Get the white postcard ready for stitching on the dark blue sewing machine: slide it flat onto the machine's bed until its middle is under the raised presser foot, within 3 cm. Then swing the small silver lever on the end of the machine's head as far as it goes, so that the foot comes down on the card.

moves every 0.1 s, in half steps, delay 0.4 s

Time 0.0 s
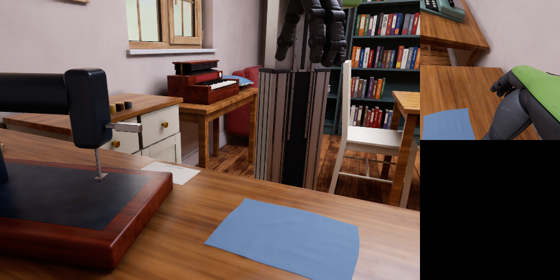C518 R532504352500600500531500405096t515488623i521606624m504606625r487607622e514403425

hold
Rt507504501i500503499m500501500
Rt537527501i501509496m500509499r500504499
Rt557557487i503525486m500522495r499513495
Rt549581466i505530479m500538483r497528485
Rt509586453i504527478m500535479r496530480
Rt486560464
Rt480531481i501505495r498509492
Rt489509495i499500500m501500500
Rt495494506i493477517m500474518r500489509
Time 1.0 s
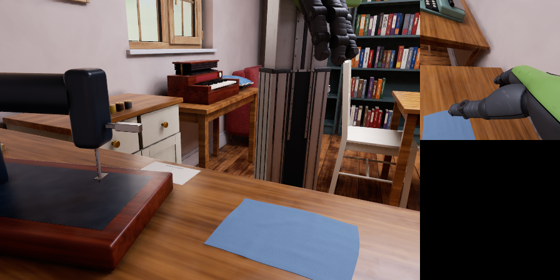C518 R533504352500600500531500405073t574542611i524628613m504631619r486622616e514403425

Rt493478513i490443526m500427519r502446521
Rt483464512i494423518m501401483r506408496
Rt471457501i498440505m502426453r507417456
Rt473464494i500469497m502468458r503456448
Rt482478494i500491498
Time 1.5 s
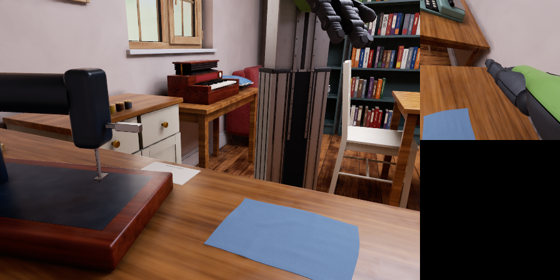C518 R533504352500600500531500405023t558601577i523632609m504645610r483640603e514403425

Rt492491498i500496499m500499493
Rt495498497i501496499r500500497
R500504500t497498498i501496499m500500497
R500514500e500514500
R500528500t499499499e500530500
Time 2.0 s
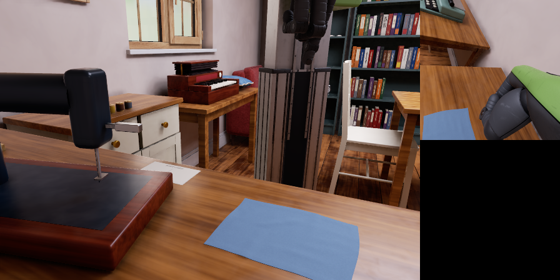C518 R532504352500600500531500405000t527547584i516553626m506544579r490540569e514403425

R500544500e502542498
R500554498e506548494
R502556498e506550494
R502554498e504548496
R500552500e502548498
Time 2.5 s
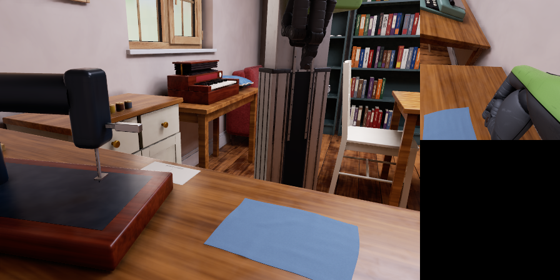C518 R532507353500600500531500405000t521544581i517548625m506544574r490540566e514406425

R500550500e500546500
R500548500e500546500
R500546498e500546500
R500548498e500546500
R500548500e500546500
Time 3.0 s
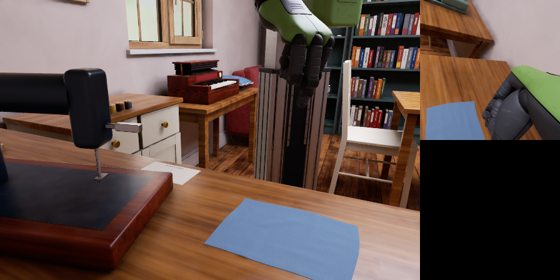C518 R533520353499600501530501405000t521544581i518548625m506544574r490540566e515419424

R500540500e496544504
R500526498e494534506
R502512500
hold
R502498502
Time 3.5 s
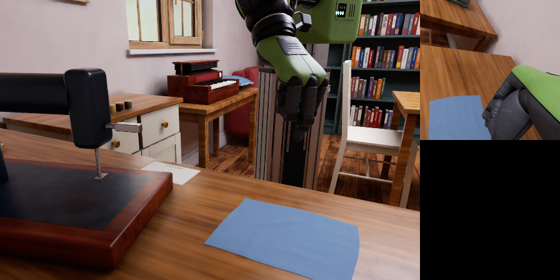C518 R532533353499600500530501405000t521544581i518548625m506544574r490540566e515431424

hold
hold
R484502508500498498500
R468504515498496496500
R441506529496492494500
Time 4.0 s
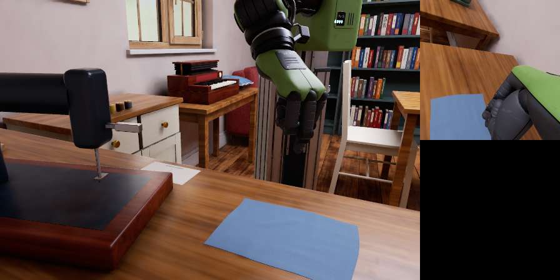C518 R533536352500600500531500405000t521544581i518548625m506544574r490540566e514436425

R423514541492488490500
R411520548490486486500
R407524550488484484500
R405526548488482484500
R405526550488482484500
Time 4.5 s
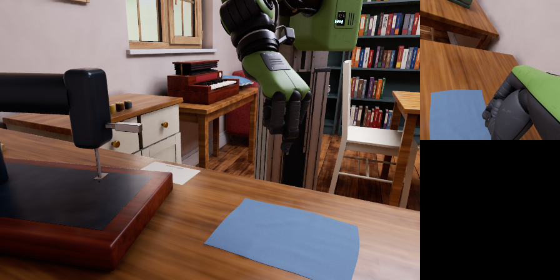C518 R526537355502600499534498406000t521544581i518548625m506544574r490540566e507439430

R405522552486484484500
R407520556486486486500
R409518560488488488500
R413518566488490490500
R419520570486492490500
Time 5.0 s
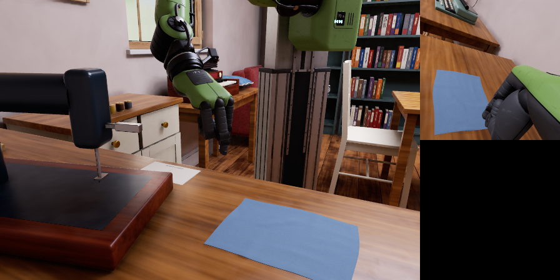C518 R503543368517598490546483413000t521544581i518548625m506544574r490540566e485458451

R423520575484494492500
R426524579484496494500
R432526583482498496500
R438528587482500498500
R444530587482502500500
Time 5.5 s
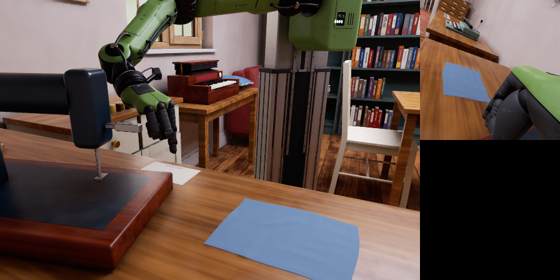C518 R480548383530593480552467421000t521544581i518548625m506544574r490540566e480474464

R452530585484504502500
R462528579486504502500
R477522564490504502500
R487516542492502500500
R496508520
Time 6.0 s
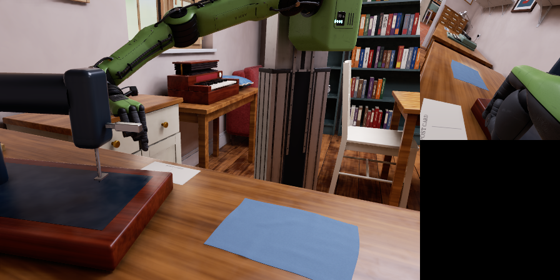C518 R462554404533588466551453428000t521544581i518548625m506544574r490540566e481489473

R500502506500500500500
hold
hold
hold
R498516496500506500500
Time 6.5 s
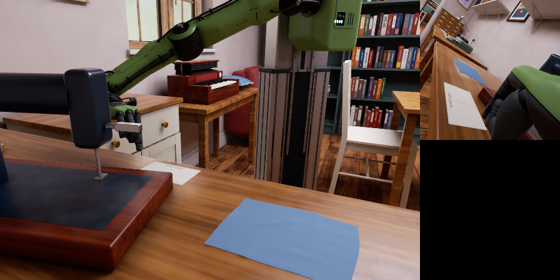C518 R456559418531584457549447431000t521544581i518548625m506544574r490540566e483498477

R496532492500514500500
R498540492500518500500
R500538494500516502500
R504530496500510502500
R510518494500502500500
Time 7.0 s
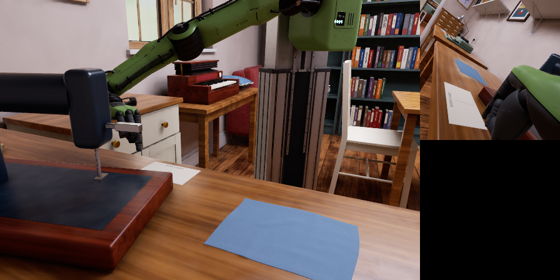C518 R456560418531585457549447431000t521544581i518548625m506544574r490540566e483498477

R526508489500492500500
R542504481500486500500
R552500475500482500500
R559500473500480500500
R552500477500484500500
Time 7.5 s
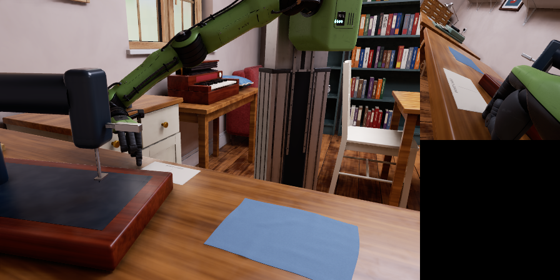C518 R457568416526585454541447426000t521544581i518548625m506544574r490540566e486502479

R538500485500488500500i499500500
R520498492
R508500496
hold
hold
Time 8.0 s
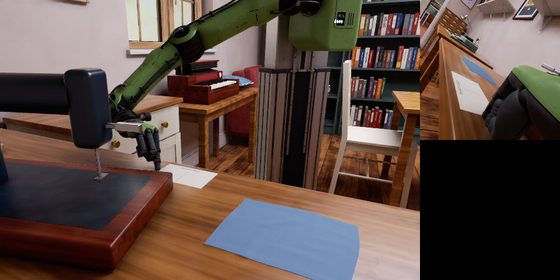C518 R470569410532585458552447433000t521544581i518548625m506544574r490540566e484499480

R498488500500496500500
R494476496500492502500
R498478482498492508500
R505490466494496512500
R511498446492500520500
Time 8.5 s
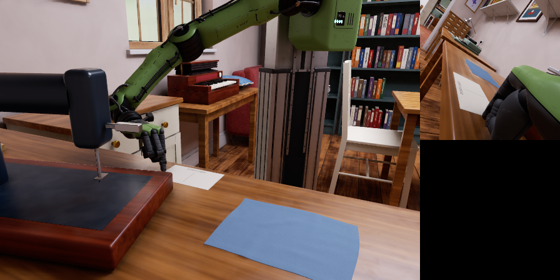C518 R472569409533585459553447434000t521544581i517548624m506544574r490540566e483498480

R513502436490502524500
R513506444492504520500
R509510460494506514500
R504514482498508508500
R504516498500506500500
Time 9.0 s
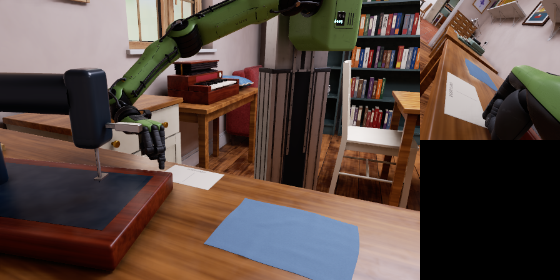C518 R472565403527586457560450438000t521544581i517548625m506544574r490540566e482495477

R506512518502500494500
R509504530504494488500
R509502536504492486500
R509502534504492488500
R508500522i500499500
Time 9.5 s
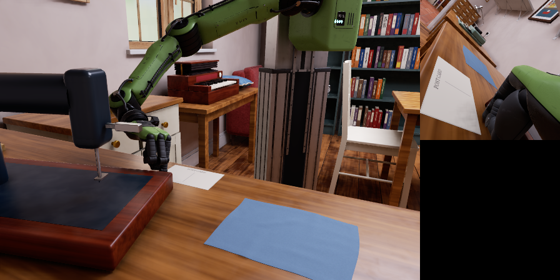C518 R474568394516587453563454437000t521544581i517548625m506544574r490540566e482495477

R504500508502498496500
R502500502
hold
R500500502
R504500510502498494500
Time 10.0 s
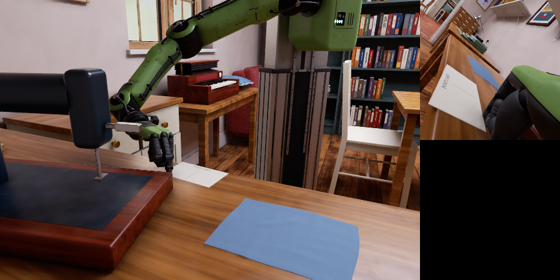C518 R477569402526586456562450439000t521544581i517549625m506544574r490540566e482496479

R508500520506498488500
R509502526506498486500i500498500
R510500524506498488500
R508500516504498492500
hold
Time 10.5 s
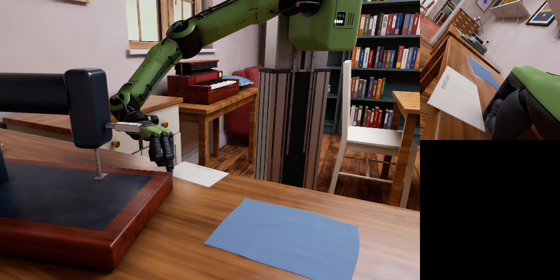C518 R477569403528586457561449439000t521544581i517548625m506544574r490540566e482496479

hold
hold
R498486498500494500500
R496472498498490500500i500501500
R498468508496486498500
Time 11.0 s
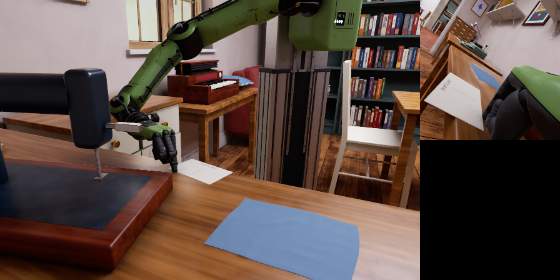C518 R479569407536585461557447437000t521544581i517547624m506544574r490540566e483497480

R501476526494484492500
R507486548490484486500i500502501
R513494568484484482500i500502501
R516498582482484478500
R518498584482486478500
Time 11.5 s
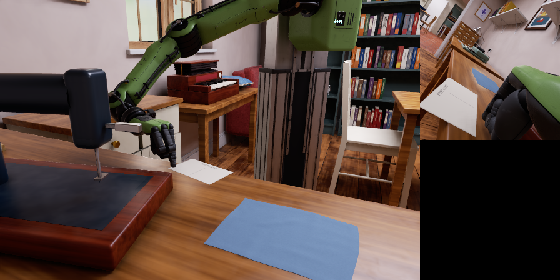C518 R479565408538584462560446441000t521544581i518545624m506544574r490540566e482494479

R517504572482494478500
R513510552484502480500
R507516530488510484500
R504516512492512488500
R502512502494510492500
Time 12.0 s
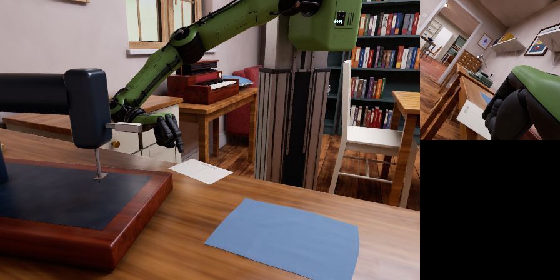C518 R482562425556572458558430457000t521544581i518547624m506544574r490540566e484501483

R502504500
hold
hold
Ri499501500
Rt500501507i499509502m500500504r500500501
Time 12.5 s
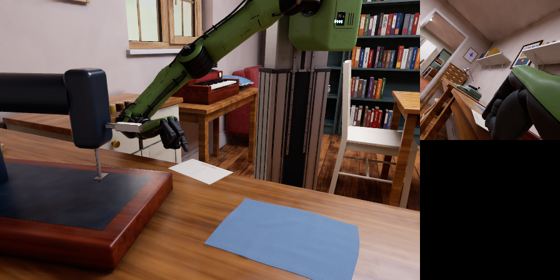C518 R484565432561559448545419462000t521544581i518547624m506544574r490540566e490512484

Rt498492529i498523505m499502521r500498513
Rt496468542i499545503m498522542r499512541
Rt495449533i503548499m498555544r498542553
Rt497455514i502535496m499552527r498567537
Rt498473500i502517496m500534507r499549514
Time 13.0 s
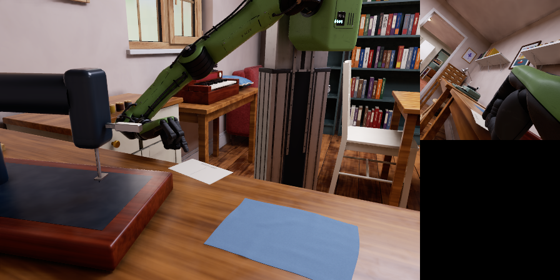C518 R484565432562558447545419462000t521544582i517548624m506544575r490540566e491512484

Ri503507498m500517500r500526500
Rr500509499
Rt500501500i502499500m500501499r500503499
R502502496t500509501i500490501m500489499r500491499
R506506492500502498500t500514501i500486501
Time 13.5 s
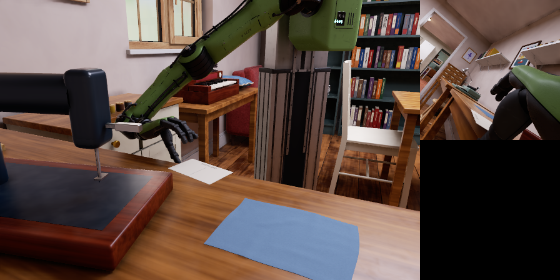C518 R484565432562559447545419462093t516492624i518602625m504597626r488598623e491512484

R508510488500504496500t500514500i500487500m500488500r500489500
R510512486500506494500t500511500i500489500m500487500r500488500
R510512484500506496500t500513500i500488500m500488500r500488500
R510512484500506496500t500514500i500488500m500488500r500489500
R510512484500506496500t500512500i500488500m500488500r500488500
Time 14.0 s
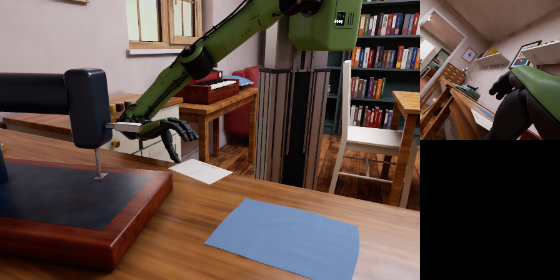C518 R484566431561558447544419462083t515497624i521595626m504596625r488597622e491512484

R510512484500506496500t500510500i500488500m500488500r500488500
R510512484500506496500t500509500i500488500m500488500r500488500
R508510488500506496500t500509500i500494500m500495500r500489500
R506506492t500503500i500496500m500495500r500495500
Rt500504500i500498500m500497500r500497500
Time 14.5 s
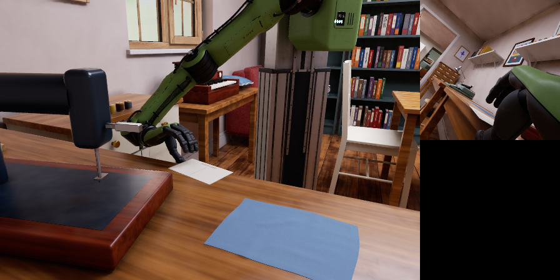C518 R487569427561556444539417459044t515518624i521576625m504577625r488579622e493515483

Rt500502499i500497499m500499500
Rt501509497i500494498m500498499r500496500
R500500500t500501500i500499500m500499500
Rt500504500i500498500m500498500
Rt500508498i500496499m500497499
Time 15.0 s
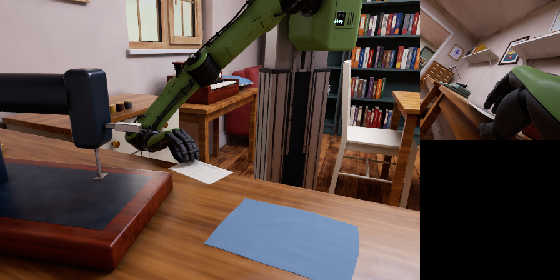C518 R489571424560554441535416458022t515527625i521565626m504565625r488566622e495518482

Rt500500501i500500501m500498501
Rt500501500i500499500m500499500
Rt500506498i500496499m500498499r500498500
Rt500502501i500496500m500495500r500495500
Rm500496501r500495500
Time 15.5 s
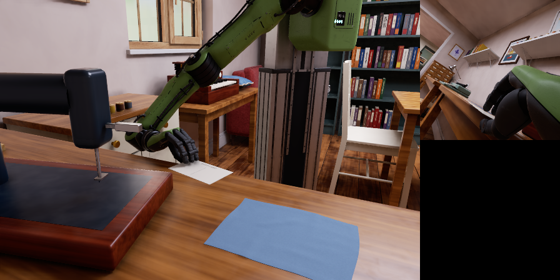C518 R489571424560554441535416458011t516535623i521560624m504563625r488562622e495518482

Rt500493502i500504501m500497501r500494500
Rm500495500r500494500
Rt500504498i500498499m500499499
Rt500510498i500494499m500498499r500497499
Rr500497498
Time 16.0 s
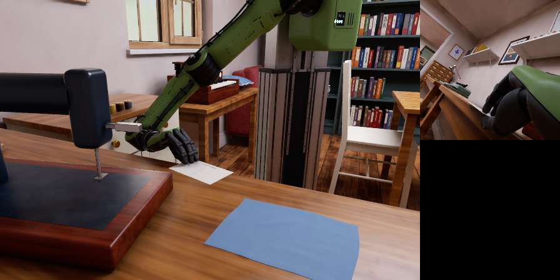C518 R489571424560554441535416458005t515537624i521557625m504558625r488558622e495518482

Ri500497499m500499499
Rt501507498i500497499m500497499
Rt501508497i500496499m500496498
Rt501509497
Rt501510496
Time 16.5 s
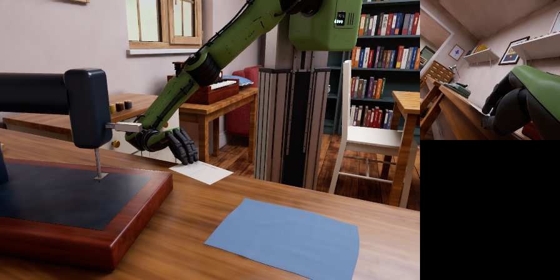C518 R489571424560554441535416458003t515538624i521555625m504557625r487555623e495518482

Rt501511496i499496498m501496498
R500492500502496500500t501512496i499495498m501495498
R498476500502490500500t501513496i499494498
R496454498500480500500t501514495m500495498
R496436496500474500500i500493497m500495498r501497499
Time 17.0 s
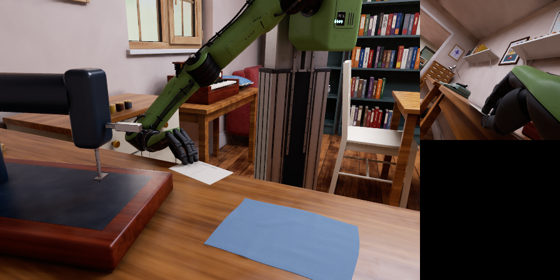C518 R489571424560554441535416459001t515539624i521554625m504557625r487555622e495518482

R492424488500472502500i500491496
R486422480500474502500
R477422468500484502500
R467428457500494504500
R459436445502506506500
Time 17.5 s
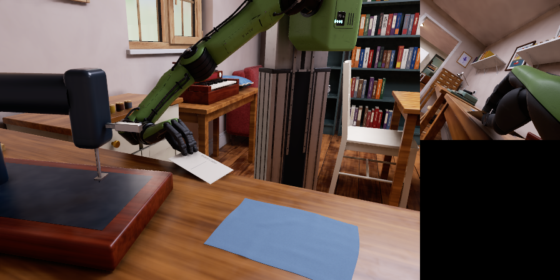C518 R488562424567554449540416463000t516542623i521554625m504554624r487553621e491512482

R453442439502514508500
R451448437502520508500
R453454439500522508500
R461464449500520506500
R473474465500516504500
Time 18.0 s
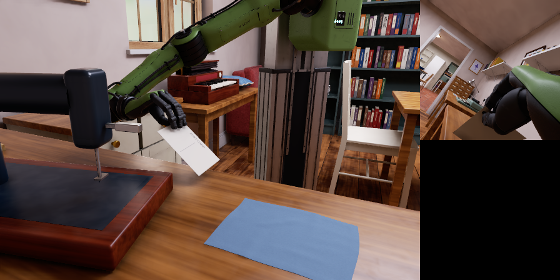C518 R481544415570557457547418467000t516543623i521554624m504553624r488552621e486501473

R484486482
R492494492500504500500
R498498498
hold
hold
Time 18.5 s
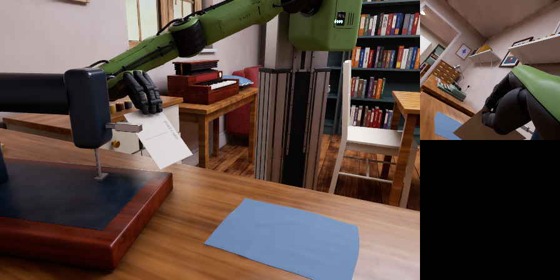C518 R471533401559561447545421459000t516543623i521554624m504553624r488552621e485495467

R500508496500504500500t500509497i499492497m500498499r500499500
R498522490500510500500t500508497
R498538484500516500500i499493497
R496552478500522500500t499507497m500499499
R495560474500526502500t499506498m500499500
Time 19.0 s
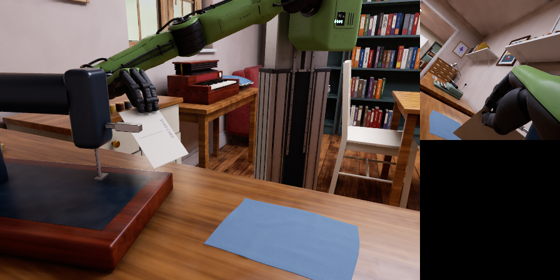C518 R470532400557561446545421458000t516543623i521554624m504553624r488552621e485495466

R494562476500526502500
R496558482500522504500i500494498
R496552488498518506500
R498548492498516508500t500508497
R500544494500512510500
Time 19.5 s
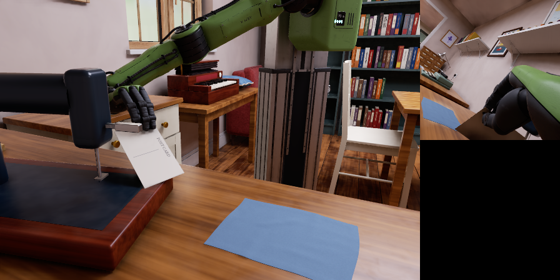C518 R468542395549562438538421451000t515542623i520554624m504554624r488552622e487500467

R500538496500510510500r500499500
R500532500500508508500
R500524500500506506500
hold
Rt501513496i500495498r500498499
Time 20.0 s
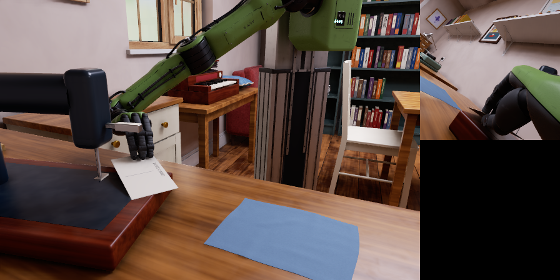C518 R467556392535563430534422447000t515540624i521553624m504554625r488552622e491507468

hold
hold
R494502500502502500500
R488502502502506500500
R488504502
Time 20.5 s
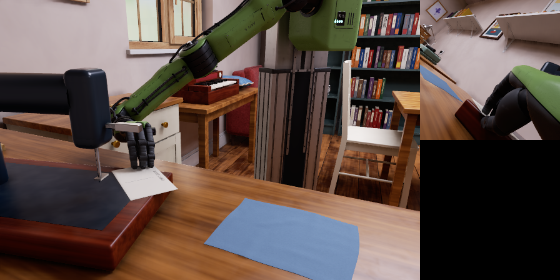C518 R467560392529563428535423446003t515537624i521554625m504555625r488551622e493510468

hold
R496502500
hold
Rt502513496m500497499
Rt501506498i500497499m500499499
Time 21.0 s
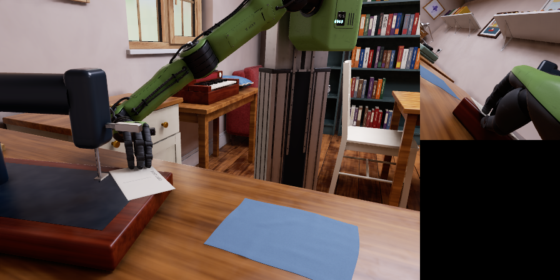C518 R466560392528563428533423445003t515537624i521555625m504556625r488550621e493510467

Rt500499500i500501500m500501500
Rt500498500i500502500m500502500r500502500
R498500500t500497500i500503500m500503500r500504500
Rt500496500i500504500m500504500r500505500
Rt500492500i500509500m500509500r500509500
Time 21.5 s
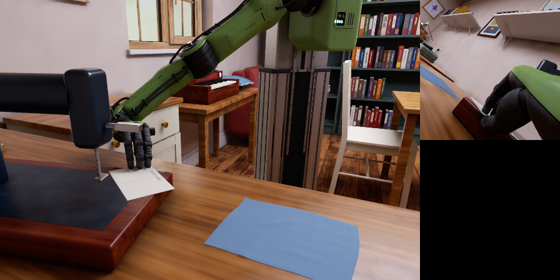C518 R466560392528563428533423445003t515537625i521555625m504556625r488550621e493510467

Rr500510500
Rm500505500r500510501
hold
hold
Ri500500501
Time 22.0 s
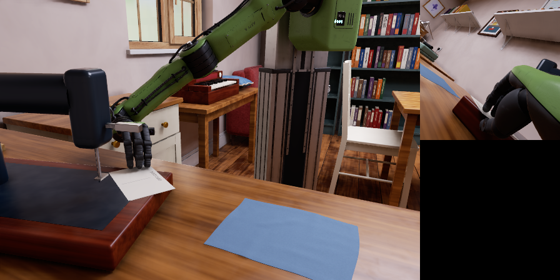C518 R465561392527564428533424445015t515532625i521561625m504562625r488556621e493510467

Rr500501500
hold
hold
R498500508
R496500520500498500500
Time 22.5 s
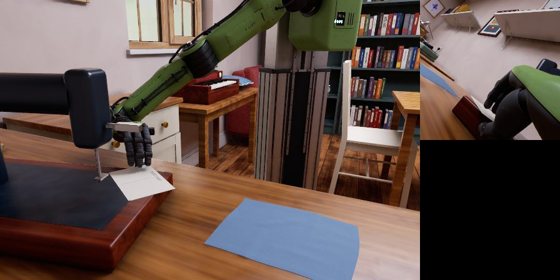C518 R465561392527564428533424445024t515527625i521566625m504567625r488566622e493510467

R495496530502494500500
R493486532508488500500
R494474522514484502500
R496466508520482504500
R500462500522482506500
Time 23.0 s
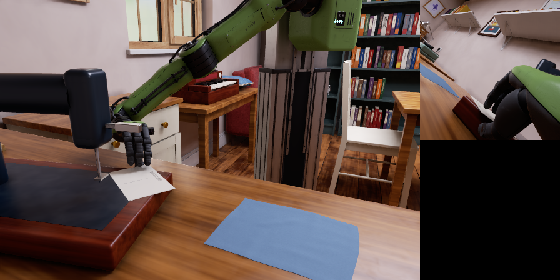C518 R465561394528564428533424445024t515527625i521566626m504567625r488567622e493510468

R500460496526482509500
R500464496524484508500
R502468496520488506500
R502480498512492504500
R502490498506496502500
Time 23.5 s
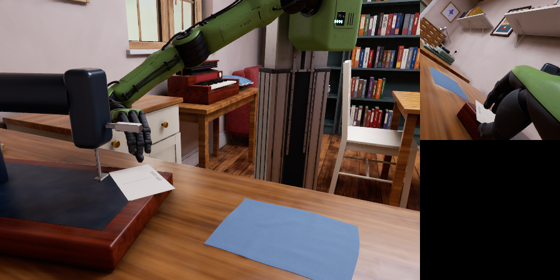C518 R464555399534573441543432440024t515527625i521566626m504567625r488567622e486501472

R500498500
hold
hold
Rt506503500i500506500m500501500
Rt530516496i501522501m500514504r499507501
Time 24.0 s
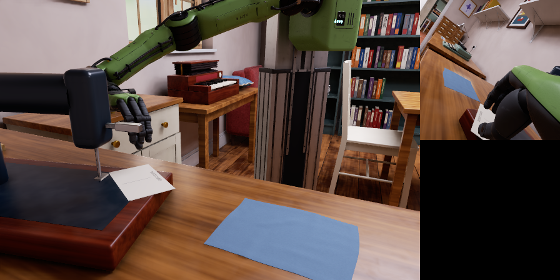C518 R464548398535583457552444436024t515527625i521566626m504567625r488567622e482490471

Rt547535483i503551492m500548502r498522502
Rt543551467i505562478m500565491r497550495
Rt516557457i504545477m501566472r496561482
Rt490545465i502523483r497551474
Rt487524482m500511492r499519488
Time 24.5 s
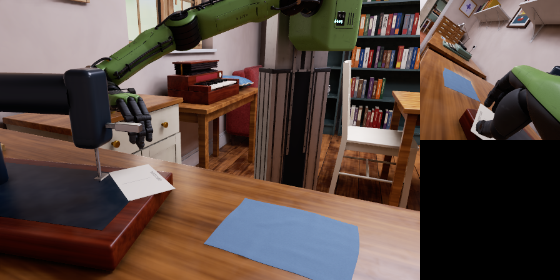C518 R464548398535583457552444436026t526531625i521574626m504570627r487569622e482490471

Ri499501500m500499501r500506494
Rt500492506i493477517m499472518r501489508
Rt495478512i491444527m499429514r502450517
Rt484464511i493422519m501405479r506411494
Rt472457501i497439506m503429452r506418456
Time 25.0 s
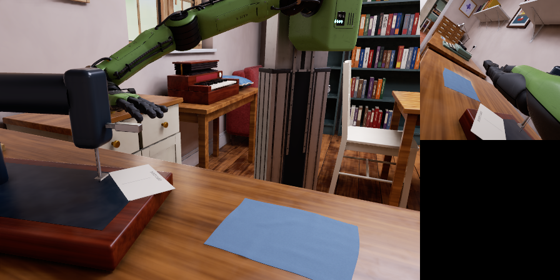C518 R464548399535583457552444436028t558602576i526639602m504650605r483640603e482490471

Rt474464494m502470455r503456450
Rt481476496m501495480
Rt492491497i500496499m500499494r501499492
Rt497497499i500497499r500501495
R506504494t498498498i501495498r500501497
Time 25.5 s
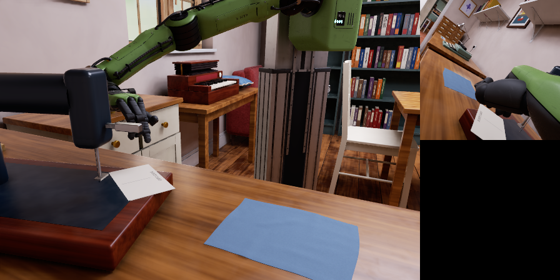C518 R464549398535583457552444436000t541569587i516563628m505549595r489549598e482490471

R516510482502502500500t498498498i501496499
R531522467502504502500i500497499
R545530453502506502500i500499500
R547530453502508502500
R539526461502510502500
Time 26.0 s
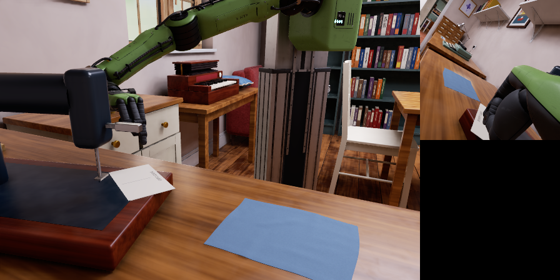C518 R464549398535583456552444435000t523545582i517550625m506543574r490540566e482490471

R525524474502510502500
R512524488502510502500
R496518494500510500500
R482510490500514500500
R466504481500520500500
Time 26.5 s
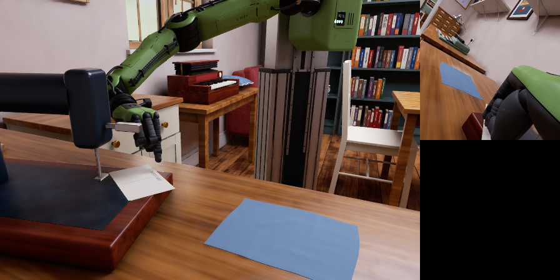C518 R474555388531584456549446431000t521544580i517548625m506543574r490540566e482491472

R453502473500528500500
R447502467500534500500
R445504463500536500500
R453502465500534500500
R463502471500528500500
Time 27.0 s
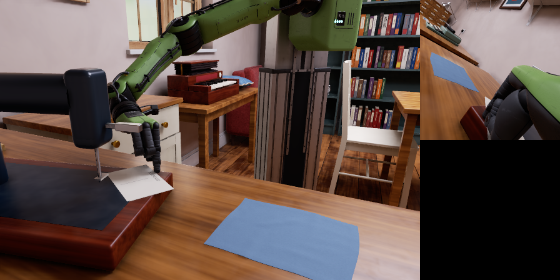C518 R472559385525585454540447425000t521544580i517548625m506543574r490540566e483494473

R476502480500518502500
hold
hold
hold
R502490510500490500500
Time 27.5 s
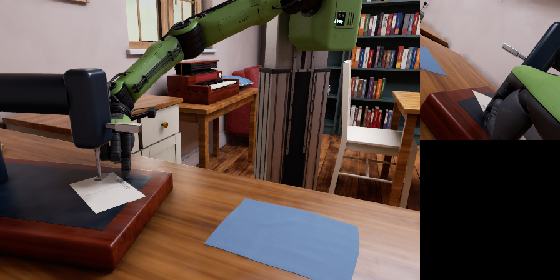C518 R459559376512585448517447417000t521544580i517548625m506543574r490540566e485497470

R506476518500482500500
R520472512502476500500
R540480501504478502500
R566496477506486504500
R583510456508498508500
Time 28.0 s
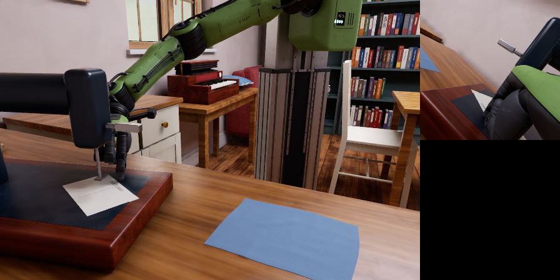C518 R458558376510585448517447417000t521544580i517548625m506543574r490540566e485497470

R595512446510508510500
R595506450512516512500
R577496459510524514500
R555484467508528514500
R533478473504532514500
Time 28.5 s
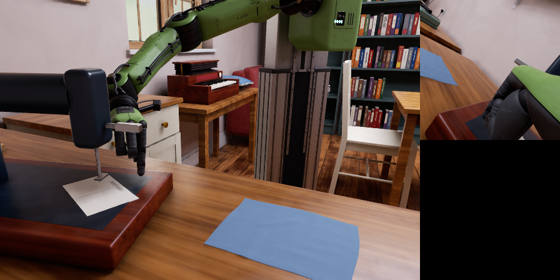C518 R470556373514587453529451418000t521544580i517548625m506543574r490540566e482491470

R520474478500534516500
R512468484498534516500
R508462490496534516500
R504460496496534514500
R504458500494534514500
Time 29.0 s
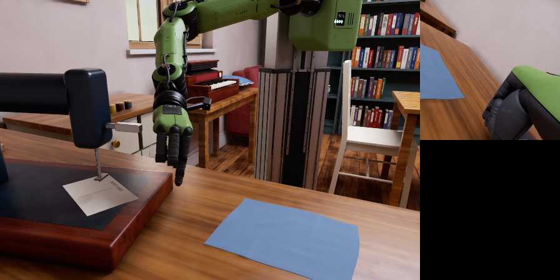C518 R487554363494591459516461409000t521544580i517548625m506543574r490540566e481485468

R504454504494534516500
R504450506494534514500
R500448508496534514500
R494446508498536512500
R482446504500538510500
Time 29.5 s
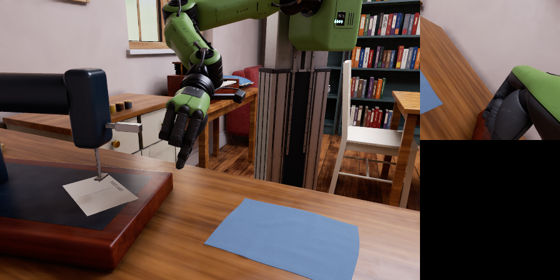C518 R488545361470588462493458409000t521544580i517548625m506543574r490540566e481484466

R468444497504538508500
R452450491506538504500
R442458485508536500500
R440472481510526498500
R450488477510516496500
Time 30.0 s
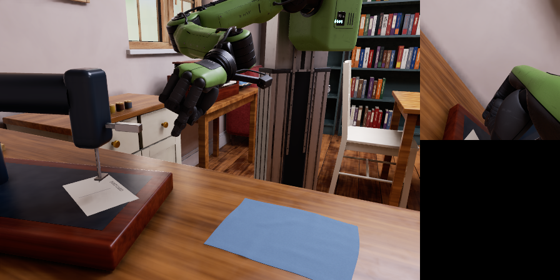C518 R486531363451582472470454417000t521544580i517548625m506543574r490540566e485494464

R468508483506504498500
R486522490500496500500
R496534498498490502500
R500540502498488500500
R496546504500490500500
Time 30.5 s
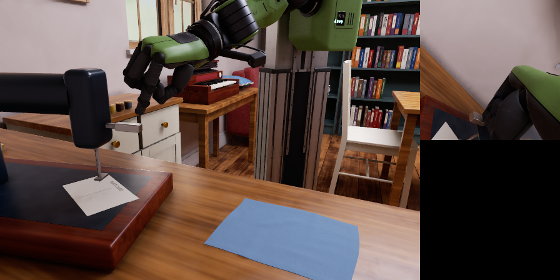C518 R473523359446584493449460424000t521544580i517548625m506543574r490540566e494502453

R492542502500492500500
R490534502500494500500
R490522502500496500500
R494512502
hold
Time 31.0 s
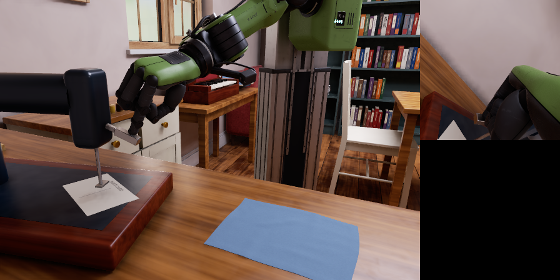C518 R472532358447584489454461420000t521544580i517548625m506543574r490540566e494503456

hold
hold
R506496500
R518484502500502500500
R528472511498504500500
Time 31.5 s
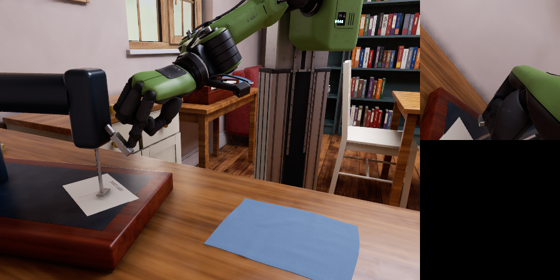C518 R470536358447584487457460419000t521544580i517548624m506543574r490540566e493504458

R534466525500510500500
R537466541500516500500
R537468555500522500500
R537468569500526500500
R539466577502530500500
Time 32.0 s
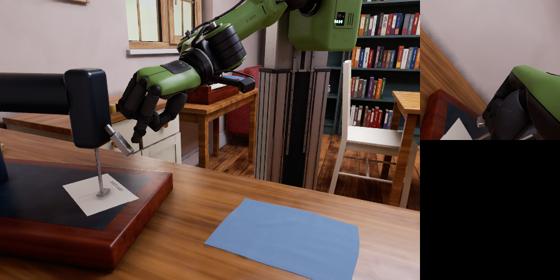C518 R473533359447584488456460420000t521544580i517548625m506543574r490540566e493503458

R539464575502528500500
R535468567502524500500
R525476550502518500500
R515484534502512500500
R508492518
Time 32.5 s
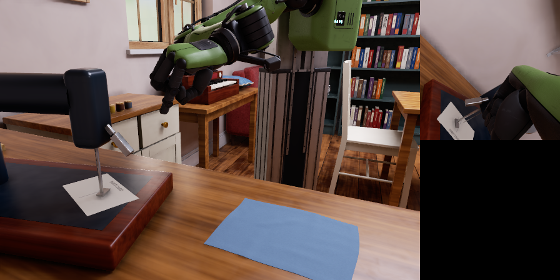C518 R483525374446584498441460430000t521544580i517548625m506543574r490540566e490500459

hold
R500500502500502500500
hold
hold
hold
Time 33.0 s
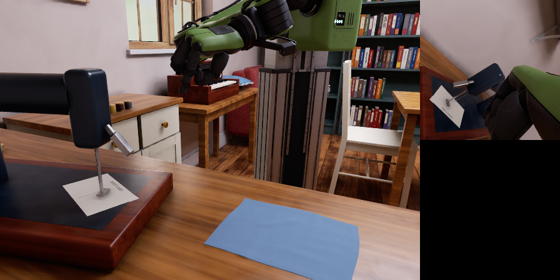C518 R489519386446584505432460438000t521544580i517548625m506543574r490540566e490500459

Rt499500508i499509502m500500504r500500501
Rt498492529i499528504m499501520r500499513
Rt495468542i499542503m498522542r499508537
Rt495450533i503548498m498555544r497544552
Rt497455514i504533496m499553528r498561540
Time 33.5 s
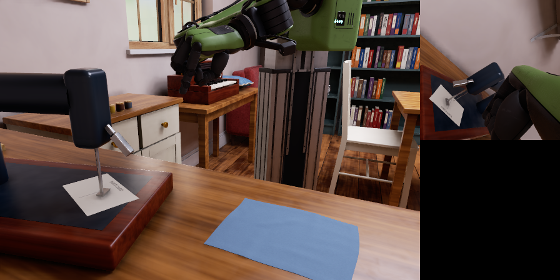C518 R489519386446584506432460439000t521544580i517548625m506543574r490540566e490500459

Rt499473500i504518496m500535508r499550515
Rt499489498m500517500r500527500
Rr500512498
hold
Rt500499500
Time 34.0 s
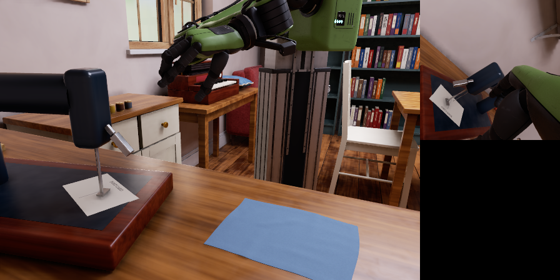C518 R489519386446584506432460438080t516498626i519599626m504589626r488578622e490500459

hold
hold
hold
hold
hold
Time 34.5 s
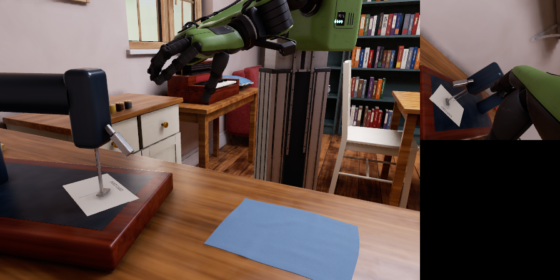C518 R489519386446584506432460438096t515488623i521605624m504606626r488606622e490500459

hold
hold
hold
hold
hold
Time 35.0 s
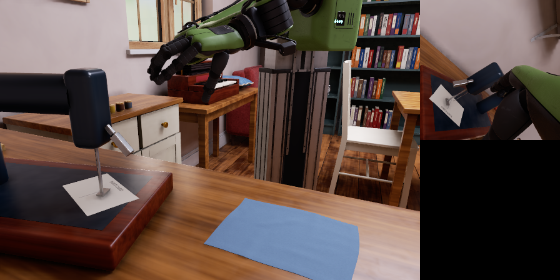C518 R489519386446584506432460438096t515488623i521605624m504606626r488607622e490500459

hold
hold
hold
hold
hold
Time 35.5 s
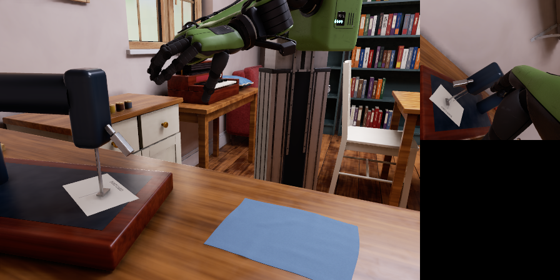C518 R489519386446584506432460438096t515488623i521605624m504606626r488607622e490500459

hold
hold
hold
hold
hold
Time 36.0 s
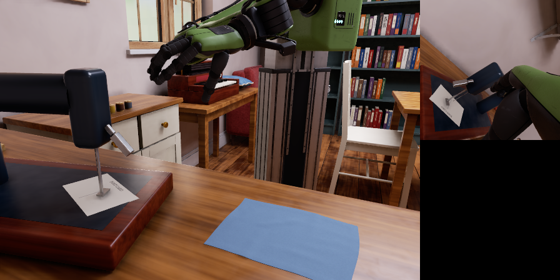C518 R489519386446584506432460438096t515488623i521605624m504606626r488607622e490500459

done
